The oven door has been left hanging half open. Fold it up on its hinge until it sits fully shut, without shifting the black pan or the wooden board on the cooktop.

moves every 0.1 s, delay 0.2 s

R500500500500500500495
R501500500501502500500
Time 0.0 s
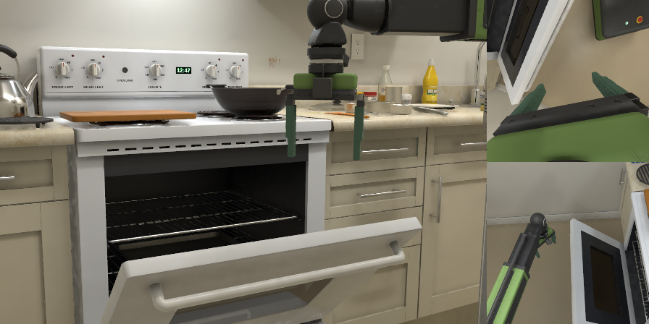C508 R537535502500600500596500471110e561468506

R502500500503504501495
R504499501507507502500
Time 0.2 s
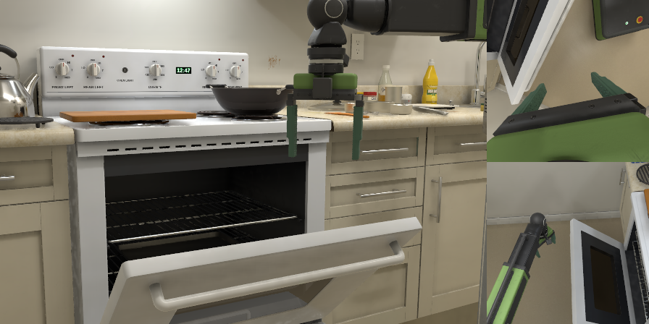C508 R537535502500600500596500471105e561468506

R505498503510511504495
R505497506514513505500
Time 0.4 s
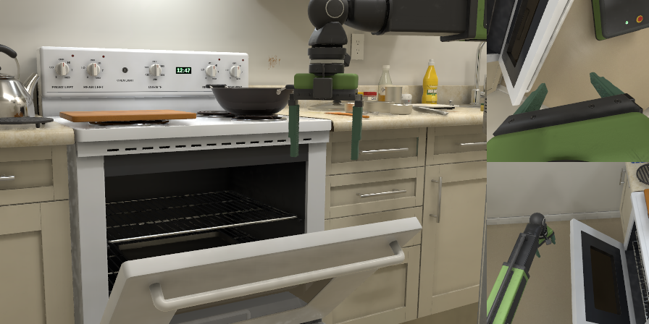C508 R537535502500600502595501469102e562468506

R504495510516515507495
R503492513517515508500
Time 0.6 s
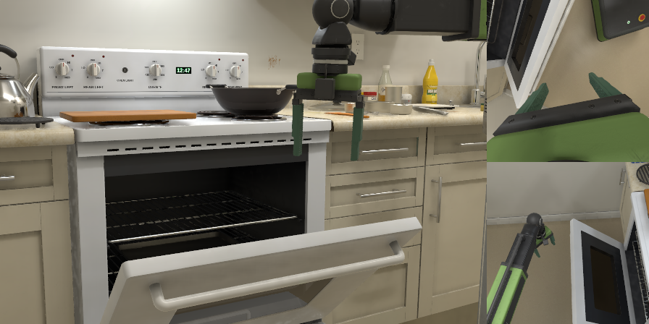C508 R538534502498600507593505463097e563468503

R502489515518514510496
R500487517518513511500
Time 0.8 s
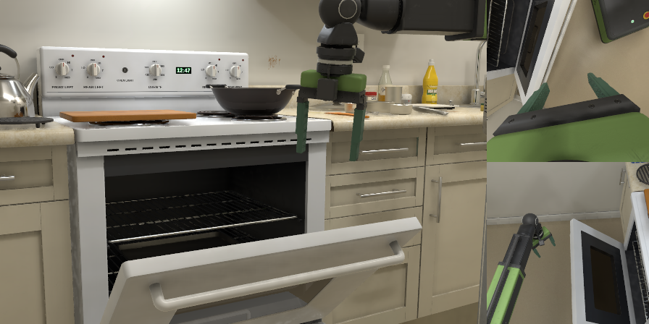C508 R539534504495599516589511457092e565468500

R499484518518512512495
R497481519518512513500
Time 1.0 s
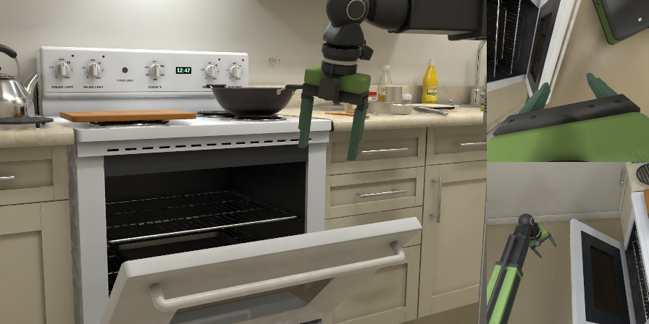C508 R539532506492596526585520451088e568468497

R497478519518511514496
R496475519518510515500
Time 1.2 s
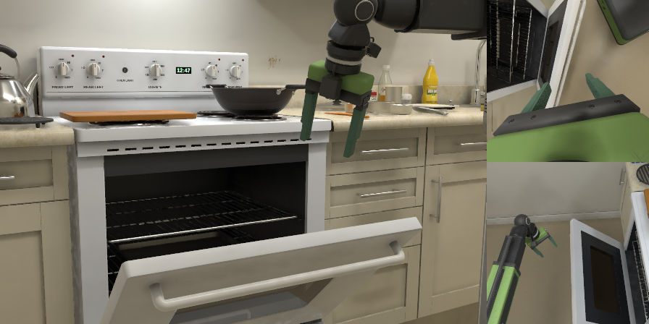C508 R539530509488593536580530448083e570468493

R495473518518509515495
R494470517517508516500
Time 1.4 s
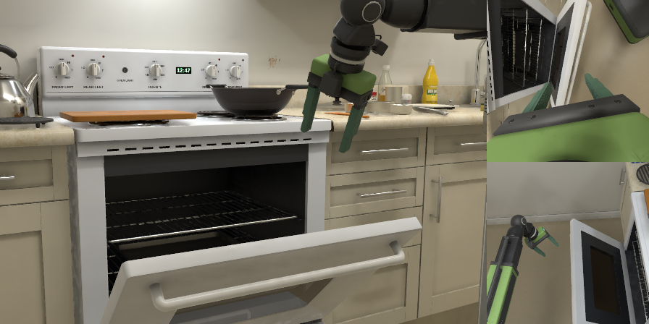C508 R538526512484588545574541447079e572468491

R493467517517508517496
R494465515517507517500
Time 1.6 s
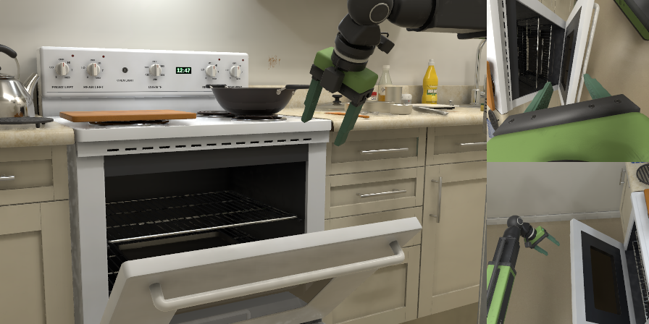C508 R537522515479582554568552448074e574468488

R494462514517506518495
R494460513517505518500
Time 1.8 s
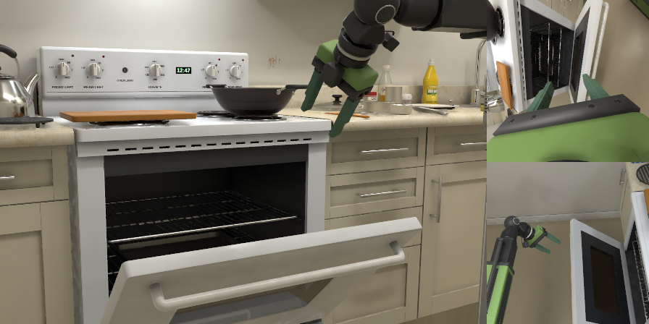C508 R536517518475574562560562450070e576468486

R494457511517504519495
R494455509516504519500
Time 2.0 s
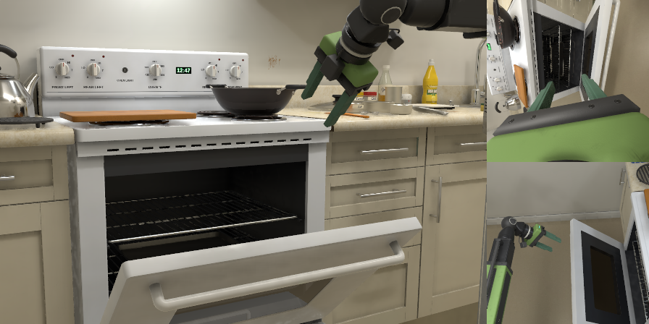C508 R536512520471566569553572454065e578468484

R495454507516503519496
R496452505516502519500
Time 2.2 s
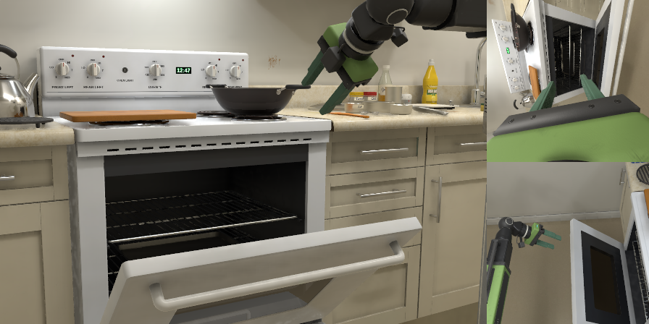C508 R535505522466556575544580460060e580468482

R497451503516502520495
R498450501515501520500
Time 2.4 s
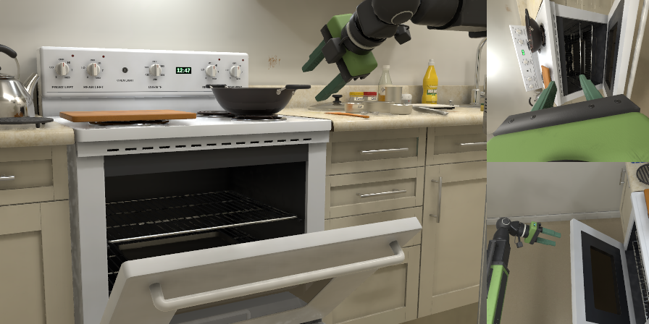C508 R534499523462546580535587466056e581468480

R499452498515500519496
R500457497513500516500
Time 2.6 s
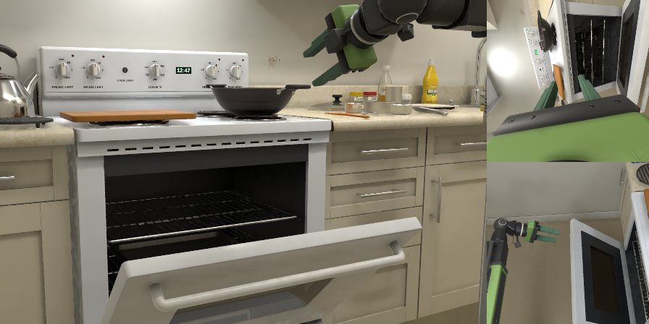C508 R533491523459535584525593473051e583468478

R500465497510500513500
R500476497507500509500
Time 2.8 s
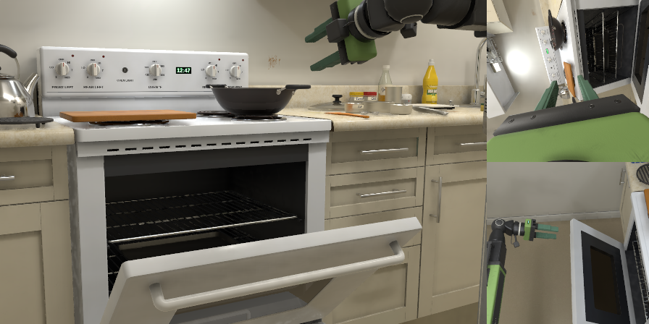C508 R533484523456524586516597480047e585468477

R500486498
hold
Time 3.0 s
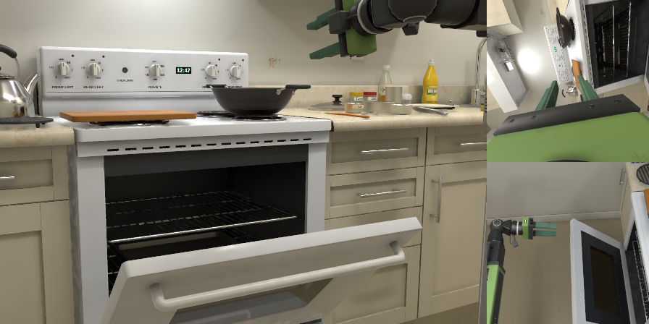C508 R533479523455517588509599486047e586468476

hold
hold
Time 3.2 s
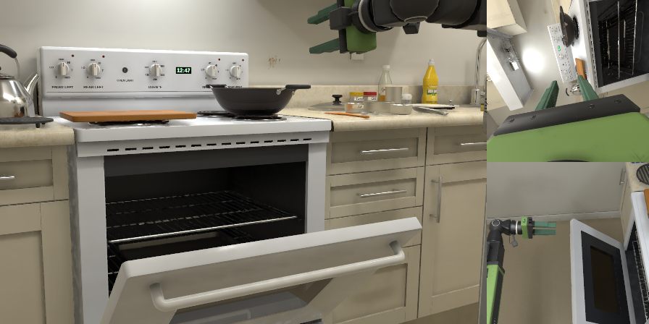C508 R533477522454514588506599488047e586468475

hold
hold
R500501500
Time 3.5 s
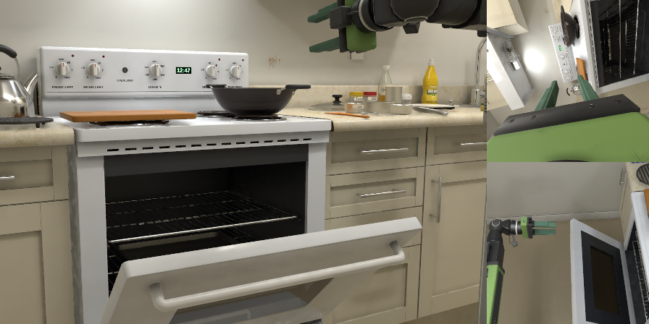C508 R533476522454513588506599488047e586468475

R500503500e501503500
R500507500e501507500
R500511500e501512500
R500516500e501517500
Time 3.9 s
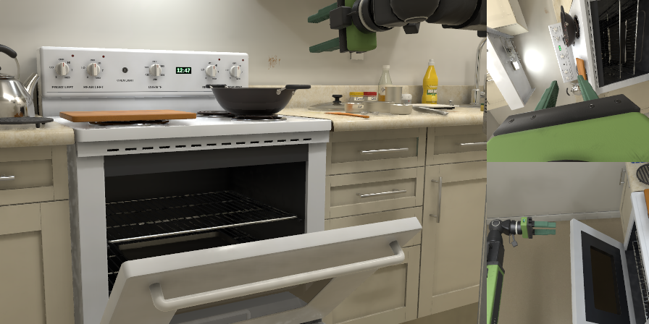C508 R533477522454513588506599488047e586468475

R500520500e501521500
R500525500e501524500
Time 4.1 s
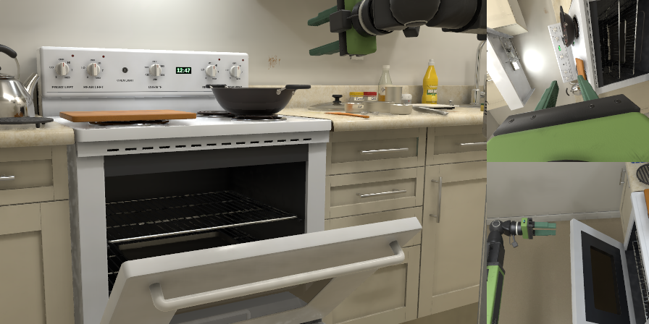C508 R533479522454513588506599488047e586469475

R500529500e500527500
R500533500e500530500
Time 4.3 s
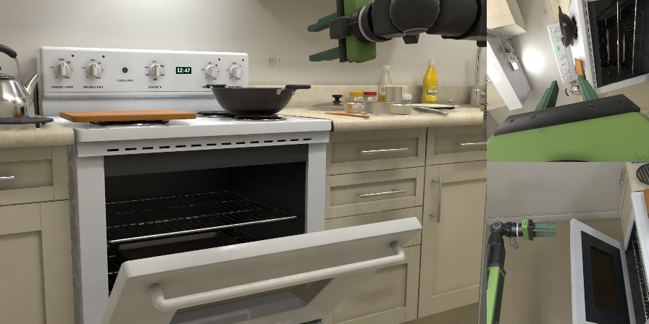C508 R533482522454513588506599488047e586472475

R500537500e500531501
R500536500e500531501
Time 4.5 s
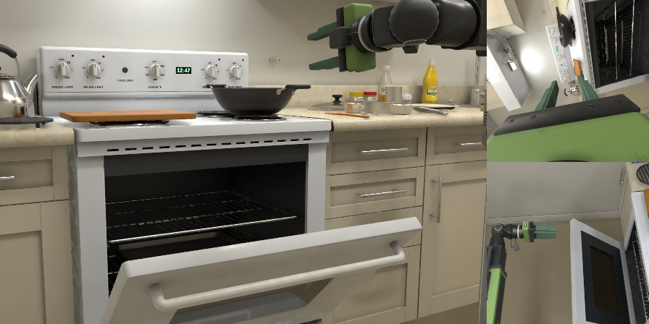C508 R533486522454513588506599488047e586476475

R500535500e500531500
R500534499e500531500
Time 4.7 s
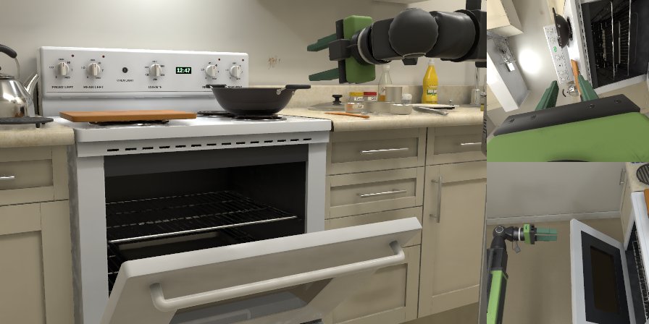C508 R533492522454514588506599487047e586481475

R500533499e500531500
R500534499e500531500
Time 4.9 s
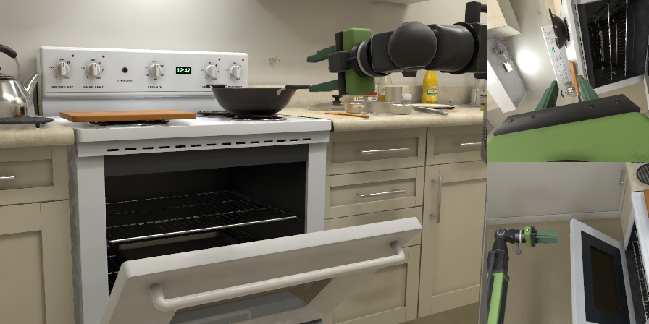C508 R533497522454514588507599487047e586486475

R500534500e500531500
R500534500e500531501
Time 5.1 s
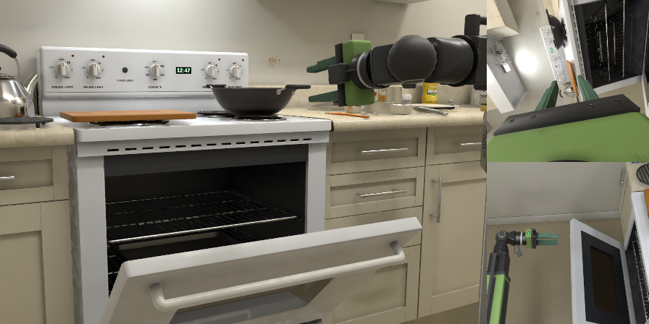C508 R533502522454514588507599487047e586491475

R500533500e500531501
R500533500e500531501
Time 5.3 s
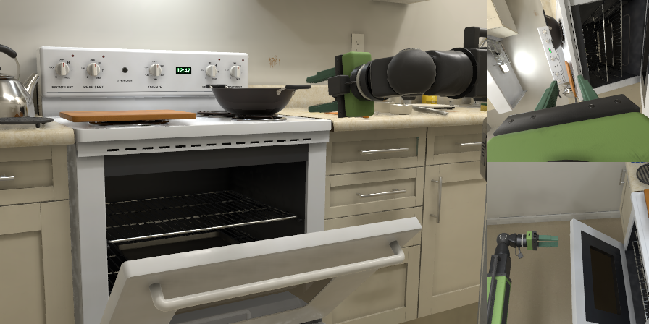C508 R533507522454515588507599487047e586496475

R500534500e500531500
R500534500e500531501
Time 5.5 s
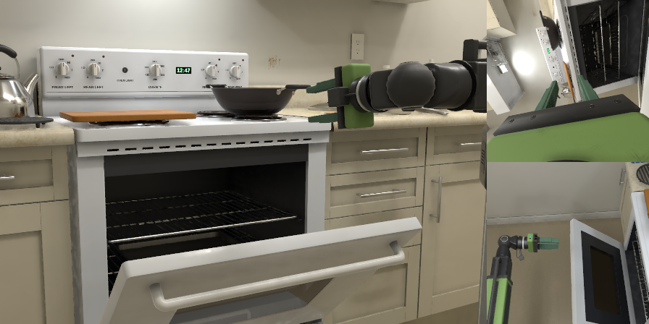C508 R533512522454515588507599487047e586501475

R500535500e500531500
R500533500e500531500
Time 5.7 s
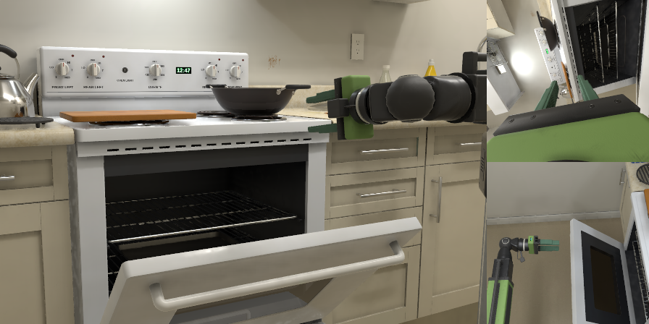C508 R533517522454515588507599487047e586506475

R500533500e500531500
R500533500e500531500
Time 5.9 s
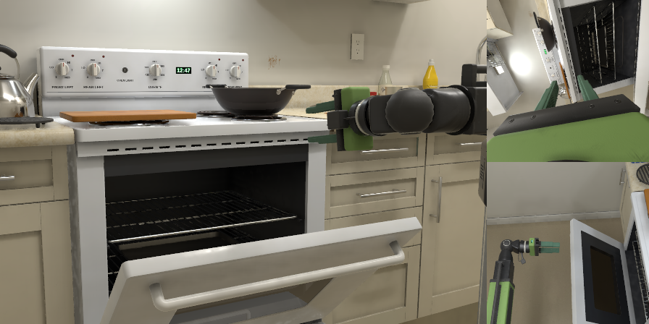C508 R533522522454515588507599487047e586511475

R500534500e500531500
R500534500e500531500
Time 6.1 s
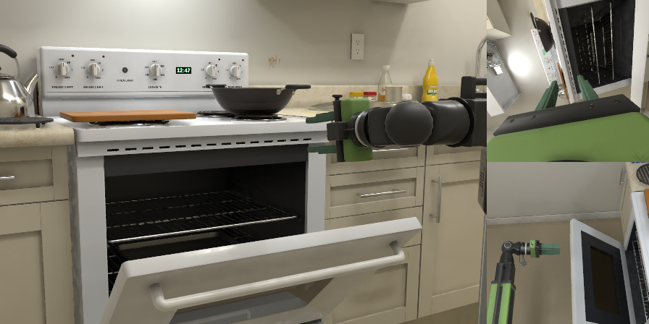C508 R533527522454515588507599487047e586516475

R500534500e500531500
R500534500e500531500
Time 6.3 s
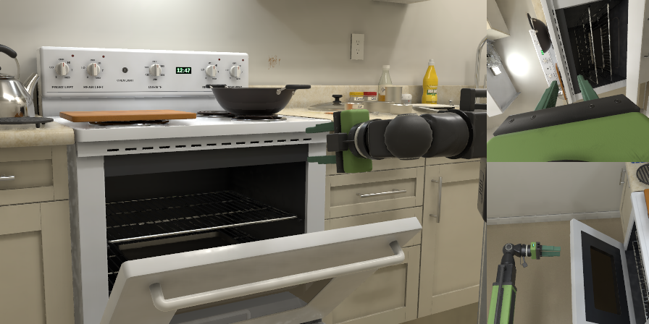C508 R533532522454515588507599487047e586521475

R500534499e500531500
R500533499e500531500
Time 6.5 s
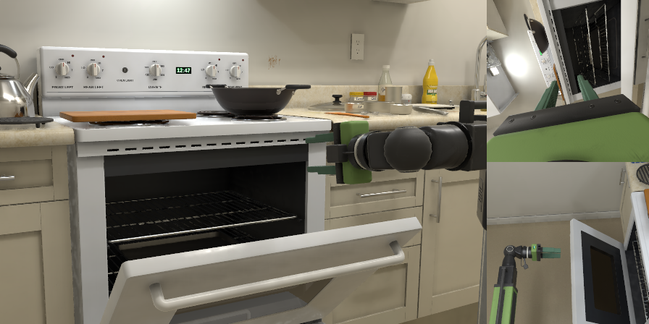C508 R533537522454515588507599487047e586526475

R500533499e500531500
R500533500e500531500
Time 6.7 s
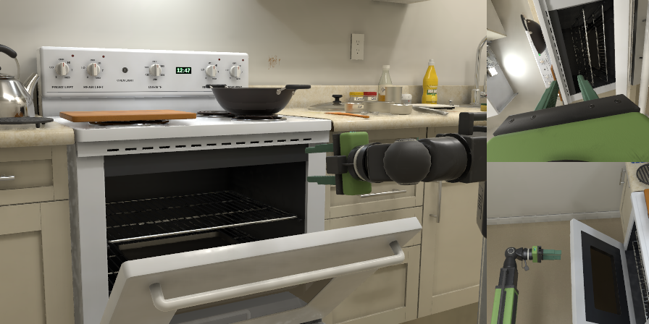C508 R533542522454515588507599487047e586531475

R500534500e500531501
R500534500e500531501
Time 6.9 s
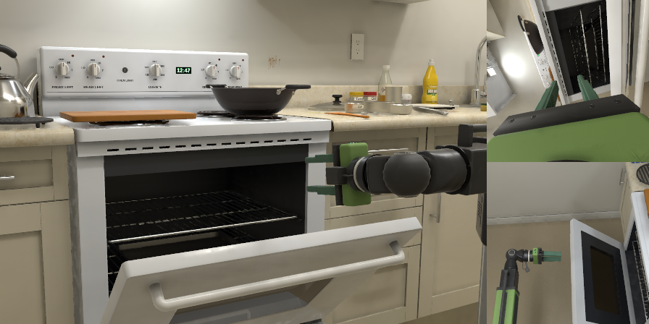C508 R533547522454515588507599487047e586536475

R500533500e500531500
R500533500e500531500
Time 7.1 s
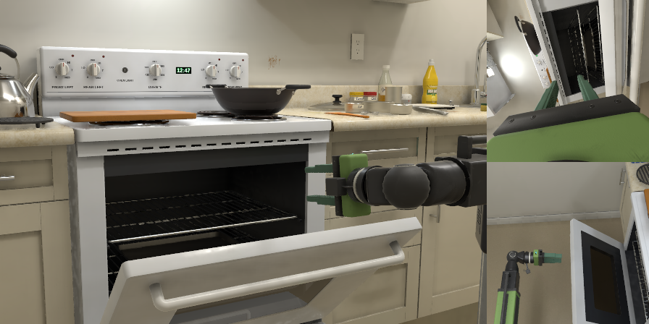C508 R533552522454515588507599487047e586541475

R500534500e500531500
R500534500e500531500
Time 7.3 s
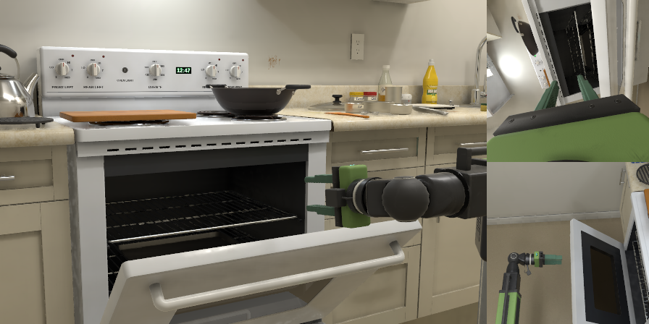C508 R533557522454515588507599487047e586546475

R500533500e500531500
R500531500e500531500
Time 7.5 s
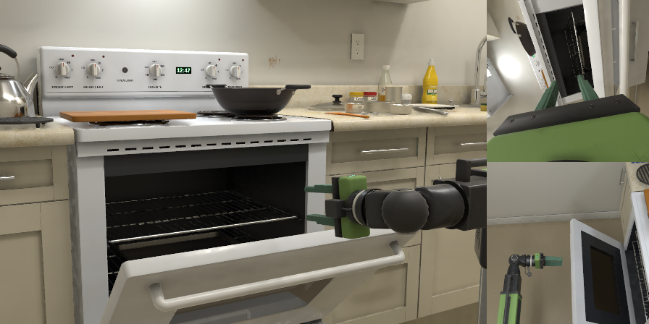C508 R533562522454515588507599487047e586551475

R500528500e500531500
R500524500e501528500
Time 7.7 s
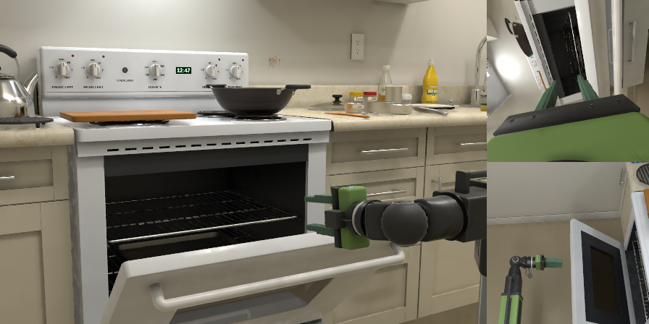C508 R533567522454515588507599487047e586556475

R500520500e500523500
R500515500e500516500
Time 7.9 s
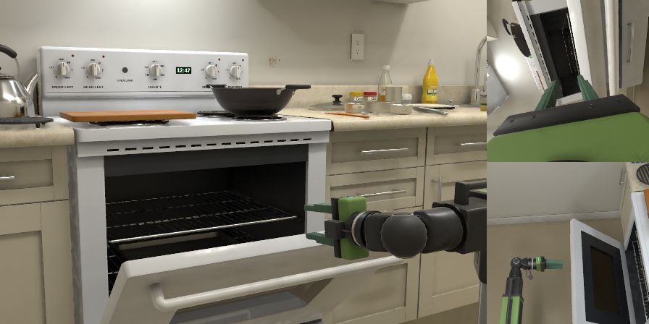C508 R533571522454514588506599488047e586561475

R500510500e500510500
hold
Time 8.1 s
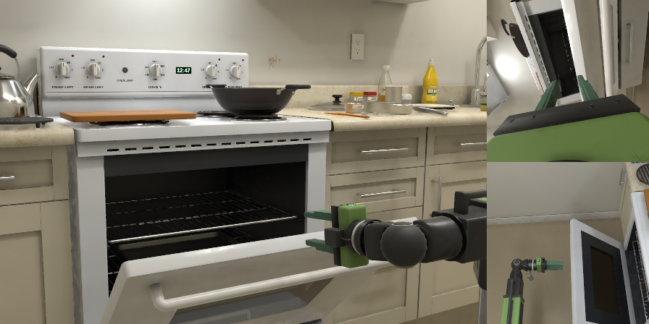C508 R533575522454513588506599488047e586565475

hold
hold
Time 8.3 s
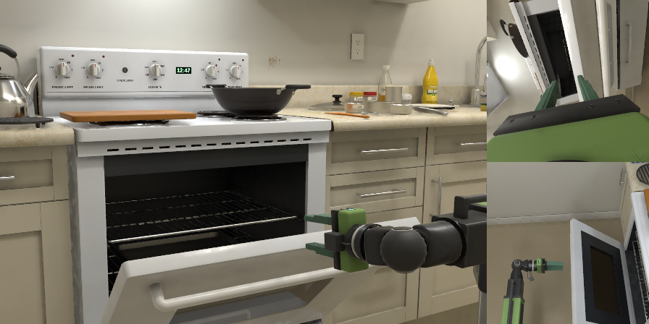C508 R533576522454513588506599488047e586567475

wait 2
R500505499e500506500
R500513499e500513500
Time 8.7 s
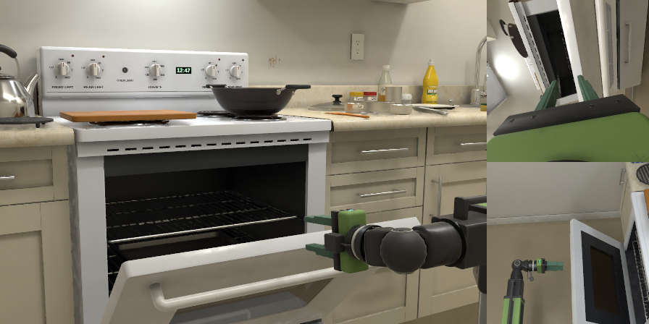C508 R533576522454513588506599488047e586567475

R500522499e500521500
R500531500e500527501
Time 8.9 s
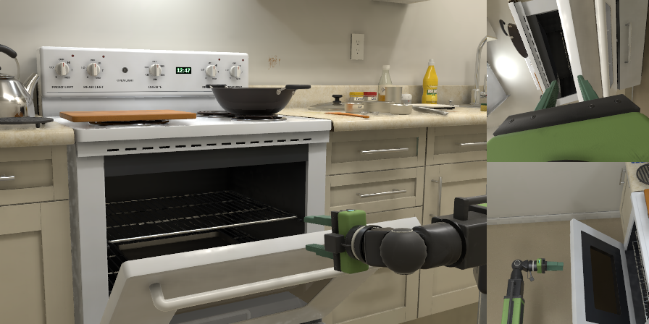C508 R533577522454513588506599488047e586568475

R500536500e500530501
R500537500e500531501
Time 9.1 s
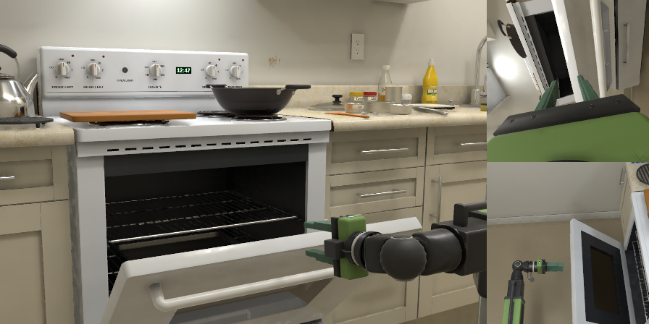C508 R533580522454513588506599488047e586570475

R500535500e500531501
R500534500e500531501
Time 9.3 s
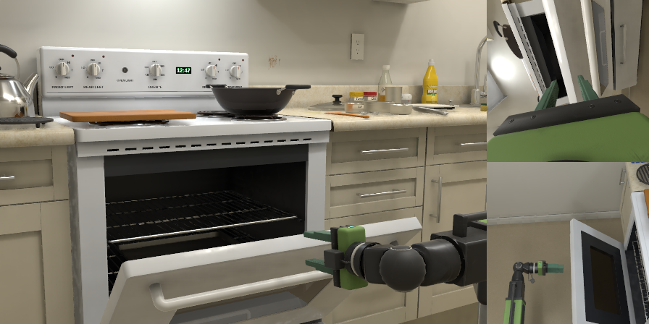C508 R533586522454514588506599487047e586575475

R500533500e500531501
R500534500e500531500
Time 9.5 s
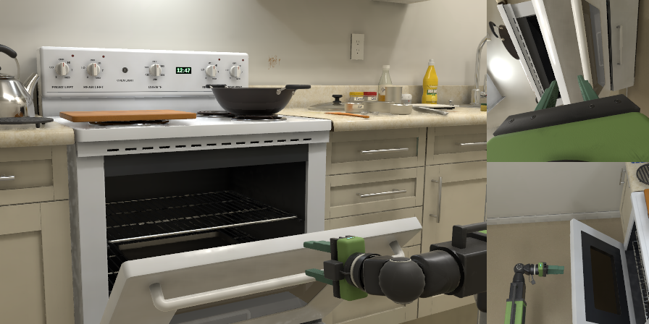C508 R533591522454515588507599487047e586580475

R500531500e500531500
R500526500e500530500
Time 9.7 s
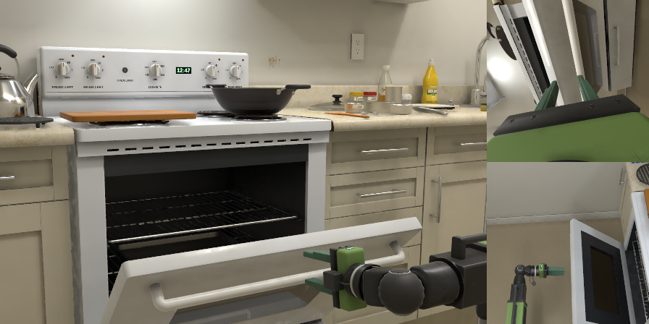C508 R533596522454515588507599487047e586585475

Re500521500
hold
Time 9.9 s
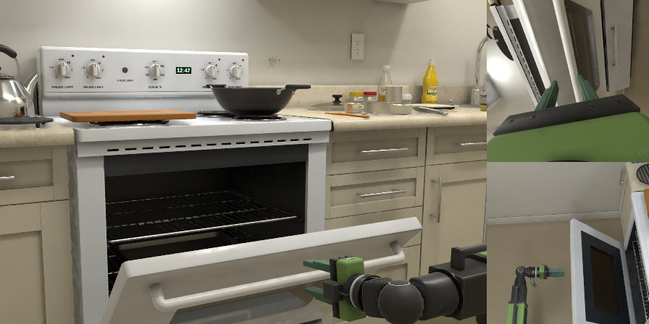C508 R533601522454514588507599487047e586590475

hold
hold
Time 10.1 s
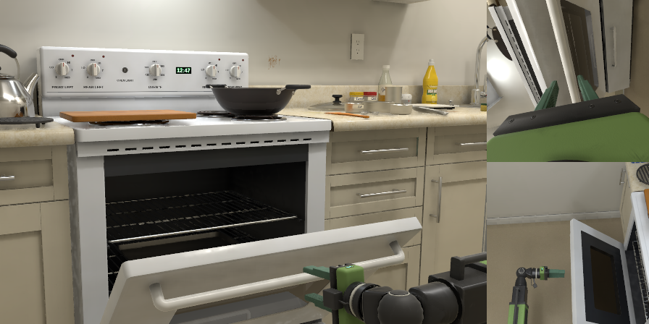C508 R533604522454513588506599488047e586594475

R494502512
R489504524499499499500
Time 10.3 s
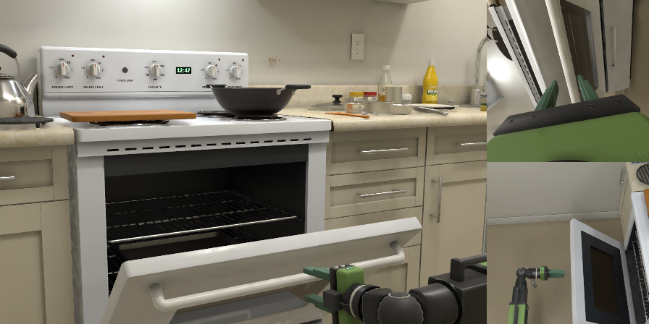C508 R533604522454513588506599488047e586595475

R483506535498499499500
R482506539
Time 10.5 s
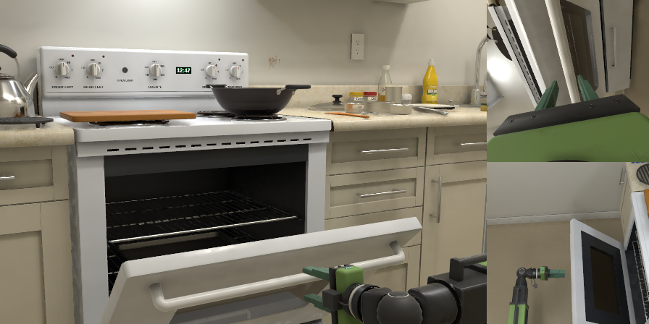C508 R533604524454513588506599488047e586595475

R482505536498500499500
R484503530499500500495
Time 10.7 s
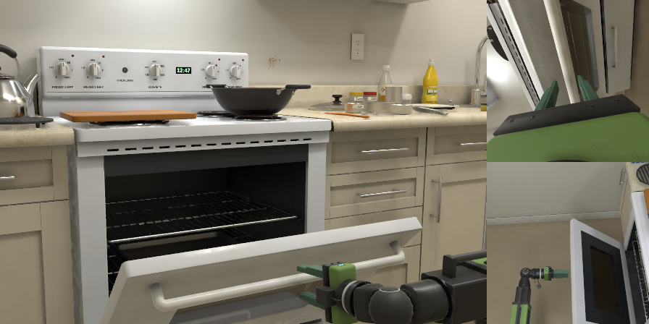C508 R530605529454515587507599487047e584595480

R488501522
R491499516501500500490
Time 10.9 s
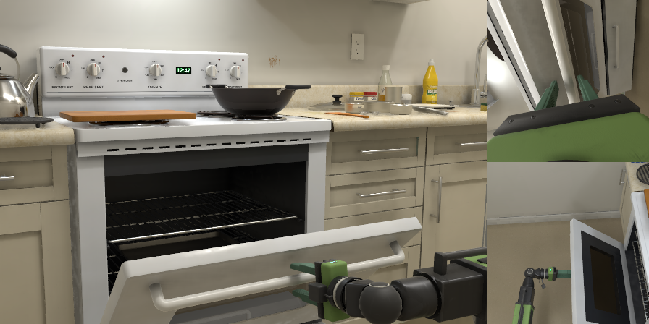C508 R527606535454516587507599486047e582595485

R493492514504500502500
R492483515507500504500
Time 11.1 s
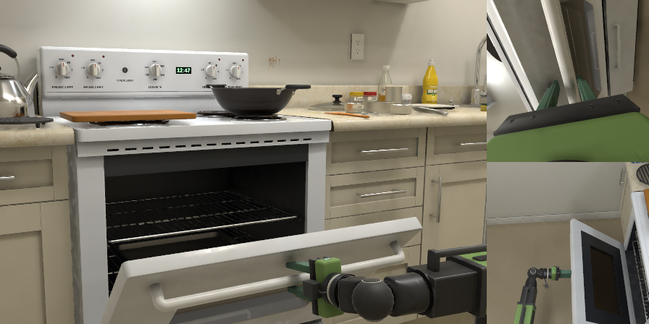C508 R525606539454516587507599486036e580595488

R489470521511500506500
R486459527515500508500
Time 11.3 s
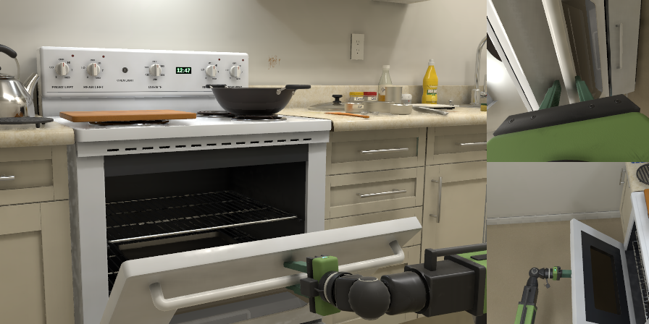C508 R524605540454514587507599487035e579595490

R483452532518500509500
R481450535519500510500
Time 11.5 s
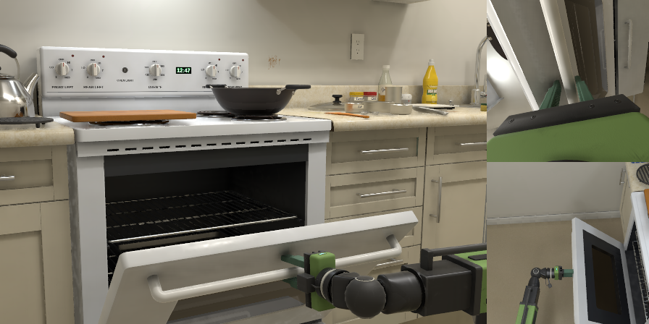C508 R523601544453508588504600493035e578596492

R479450539519500511500
R478451541519500511500
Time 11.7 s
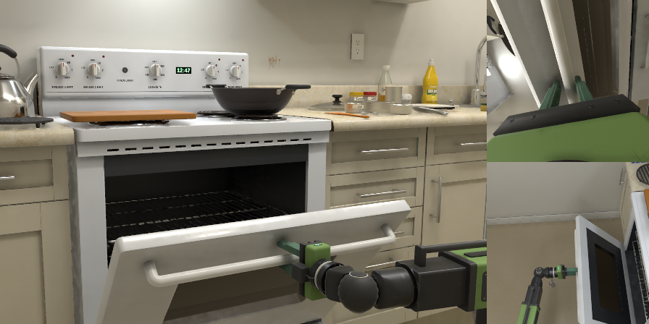C508 R520594549453498588499600502035e576595496

R477452543519500510500
R476455545518500510500
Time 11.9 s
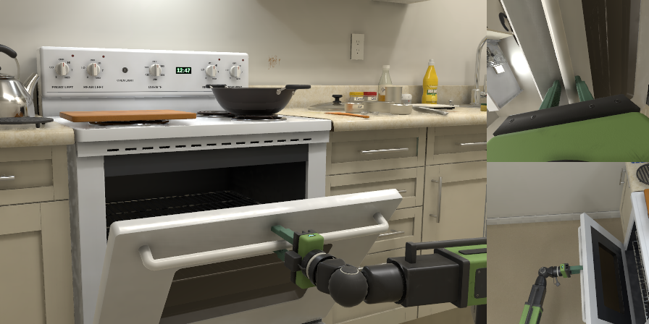C508 R517586555454487588494599512035e573595501

R475457546517500509500
R475459547516500509500
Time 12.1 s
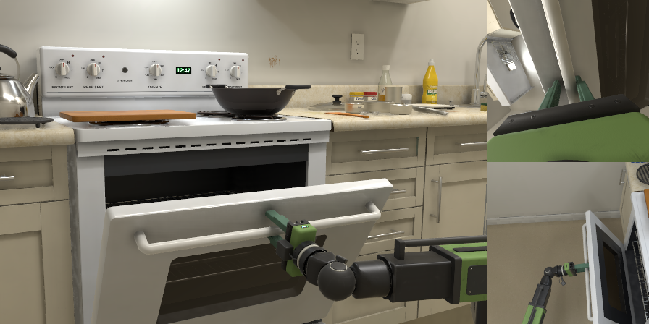C508 R513579562455475586488597522036e569595507

R475462547515499508500
R474465549514499508500
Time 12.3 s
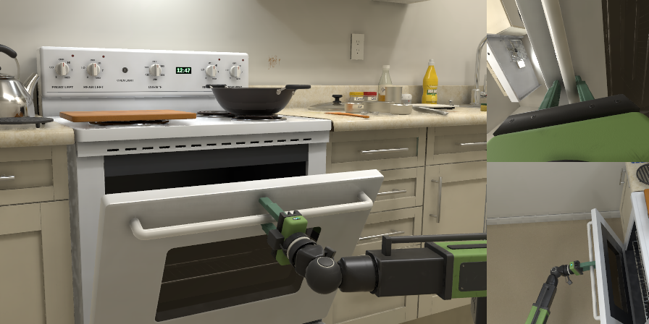C508 R509572569457466583484594530037e564595514

R474468549513500507500
R474472549512500506500
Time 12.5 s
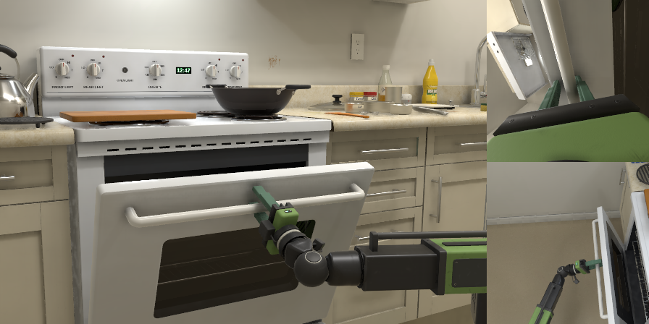C508 R505567576458457580480590538037e560595522

R475476547511500505500
R476480545509500504500
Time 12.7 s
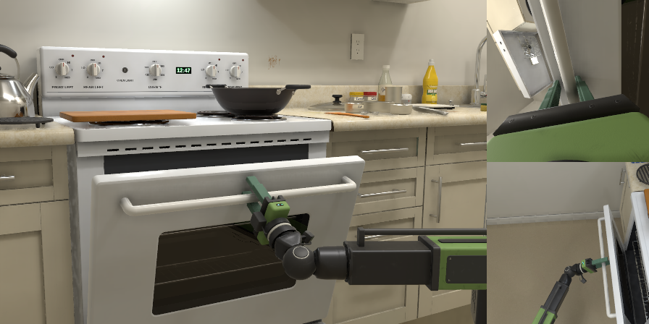C508 R501562584460450577476586544036e555595531

R479485540507500504500
R482488534505500503500
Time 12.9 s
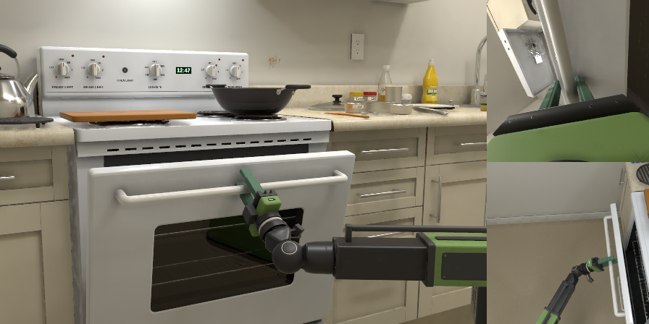C508 R497558592461444573474583549036e549595539

R486491526504500502500
R489494520
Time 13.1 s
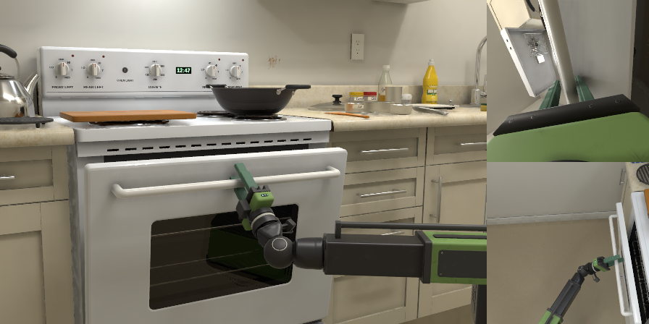C508 R494556598462441571472581552036e545595546

R492496514
R494497510501500500500
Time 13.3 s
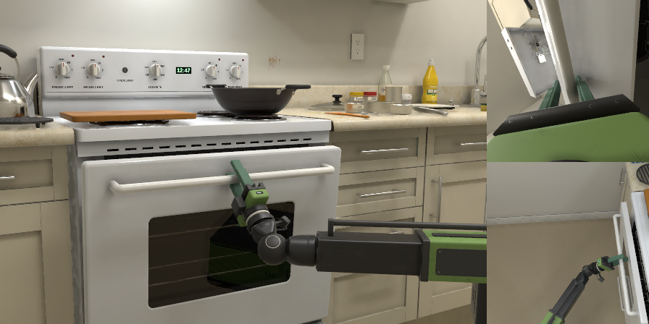C508 R492555602463439570471579554037e542595551

R496497508501500500500
R496497507501500501500
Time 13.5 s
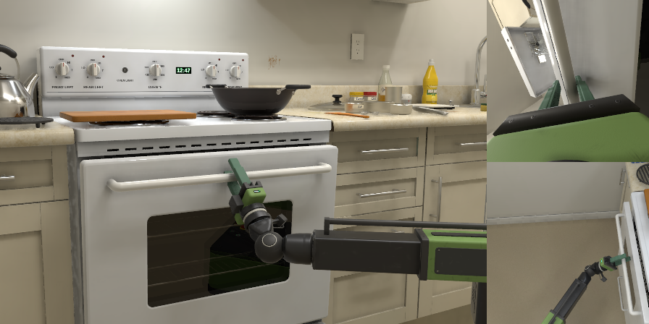C508 R490554605463438569471579555037e540595554

R497497506501500501500
R497498506501500501500
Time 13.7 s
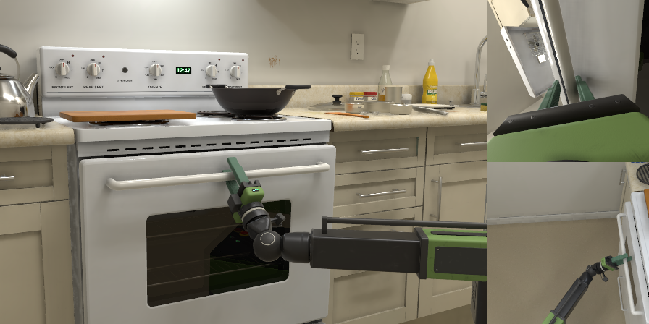C508 R489554607463438569471578555037e539595556

R497498506
R497498506
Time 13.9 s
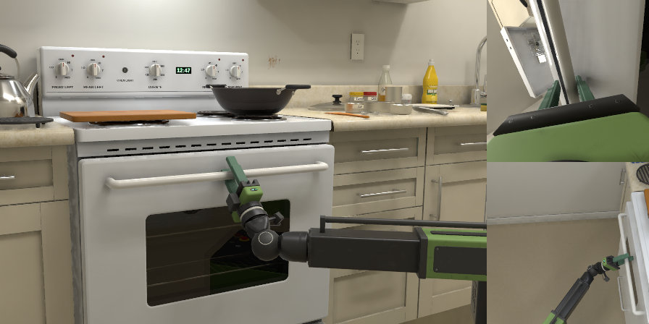C508 R489553608463437569470578555038e538595558

R498498504501500500500
hold
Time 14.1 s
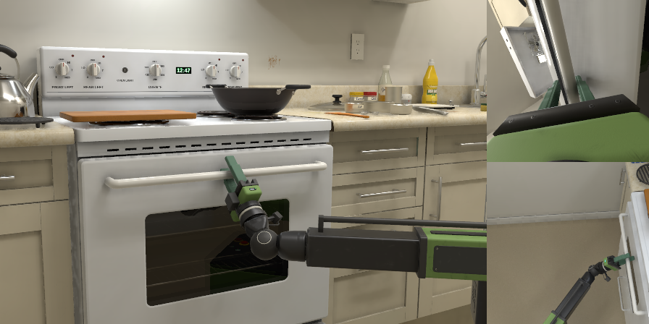C508 R488553609464437569470578556038e537595559

hold
hold
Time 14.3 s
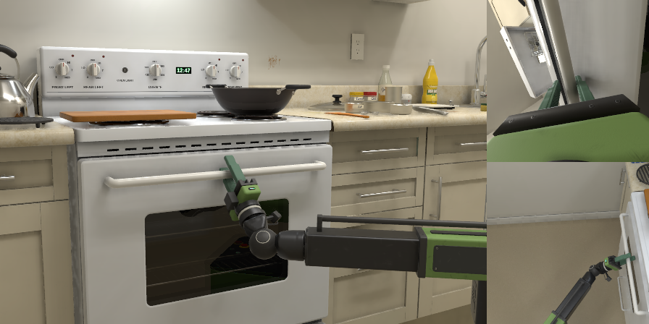C508 R488553610464437568470577556037e537595560

R502504497498500499503
R504510493495500498511
R508519483491500495500
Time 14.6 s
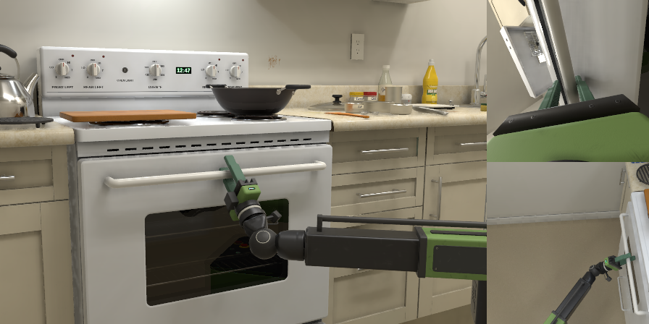C508 R488553610464437568470577556037e537595560

R514527473488500494512
R521531461486500492500
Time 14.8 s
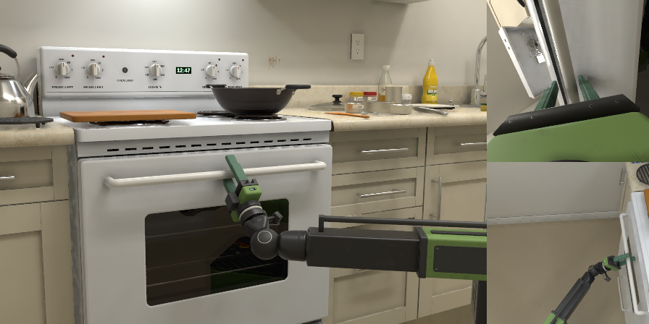C508 R488554609463439570471579554048e537595559

R526533452486500492540
R529531446487500493540
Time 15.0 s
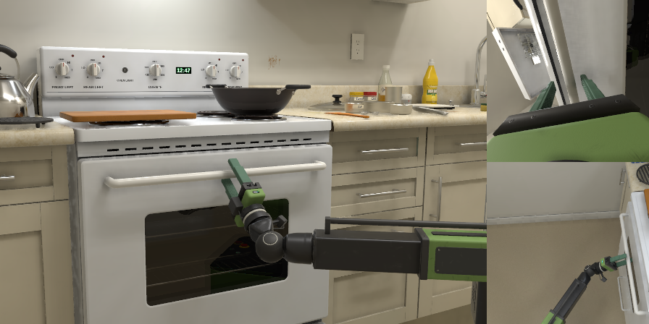C508 R490558605461445574474583549060e540595554

R530528444489500494537
R528523448491500495500
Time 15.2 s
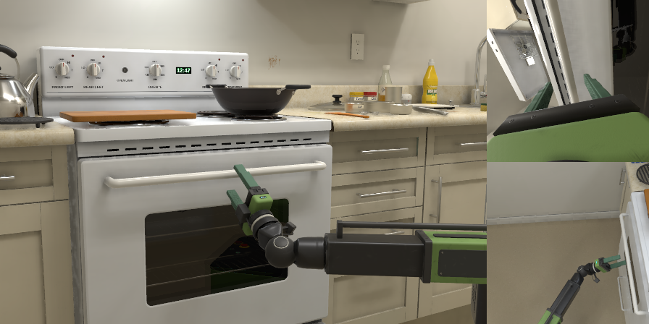C508 R494563597458452578478588542081e546595546

R524518456493500496500
R516511471
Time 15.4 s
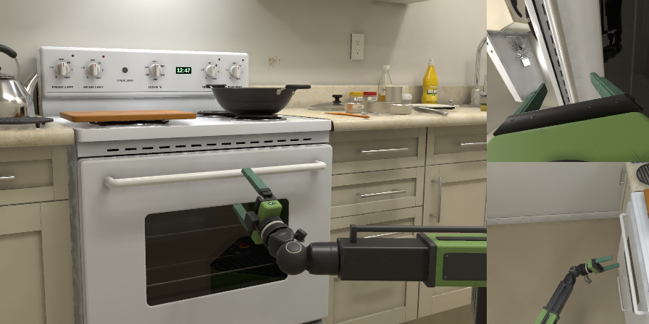C508 R499567588457458580480591537109e551595536

hold
hold
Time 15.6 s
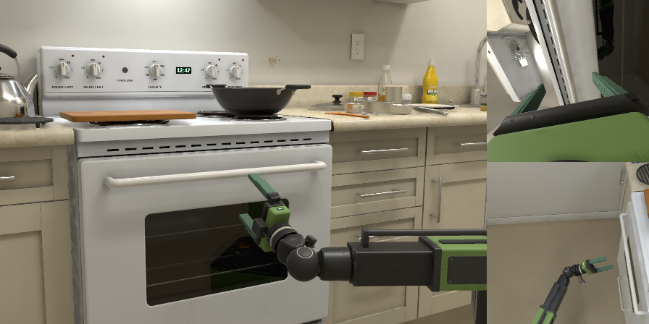C508 R503570581456462581482593533110e556596529

hold
hold
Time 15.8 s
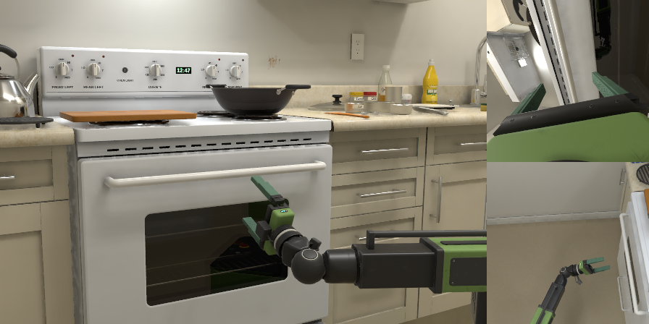C508 R504571579456463582483593532110e558596526

hold
hold
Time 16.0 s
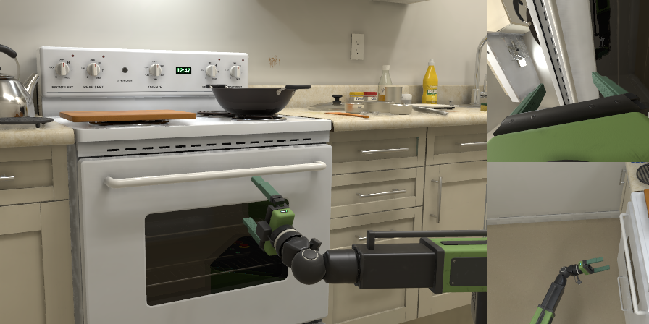C508 R504571579456463582483593532110e559596525

hold
hold
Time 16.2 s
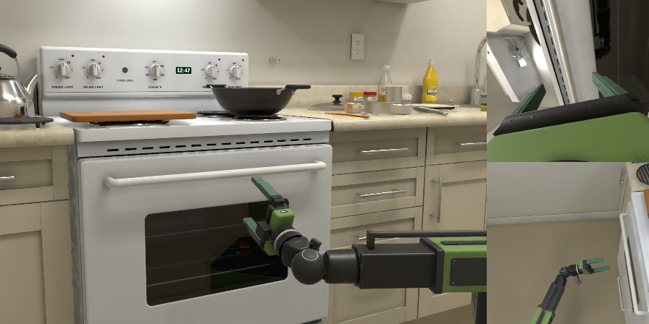C508 R504571579456463582483593532110e558596525

hold
hold
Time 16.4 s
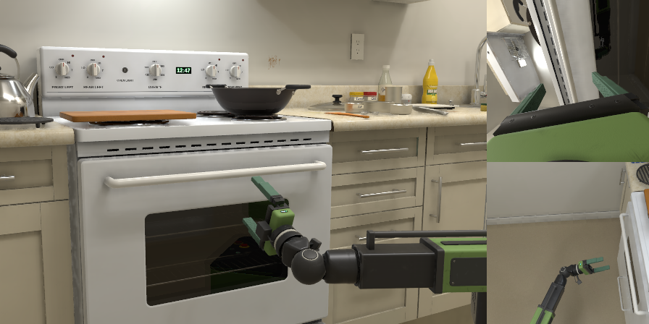C508 R504571579456463582483593532110e558596525

hold
hold
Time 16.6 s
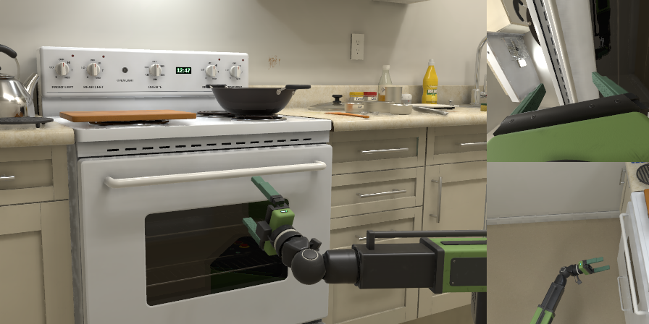C508 R504571579456463582483593532110e558596525

hold
hold
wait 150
done
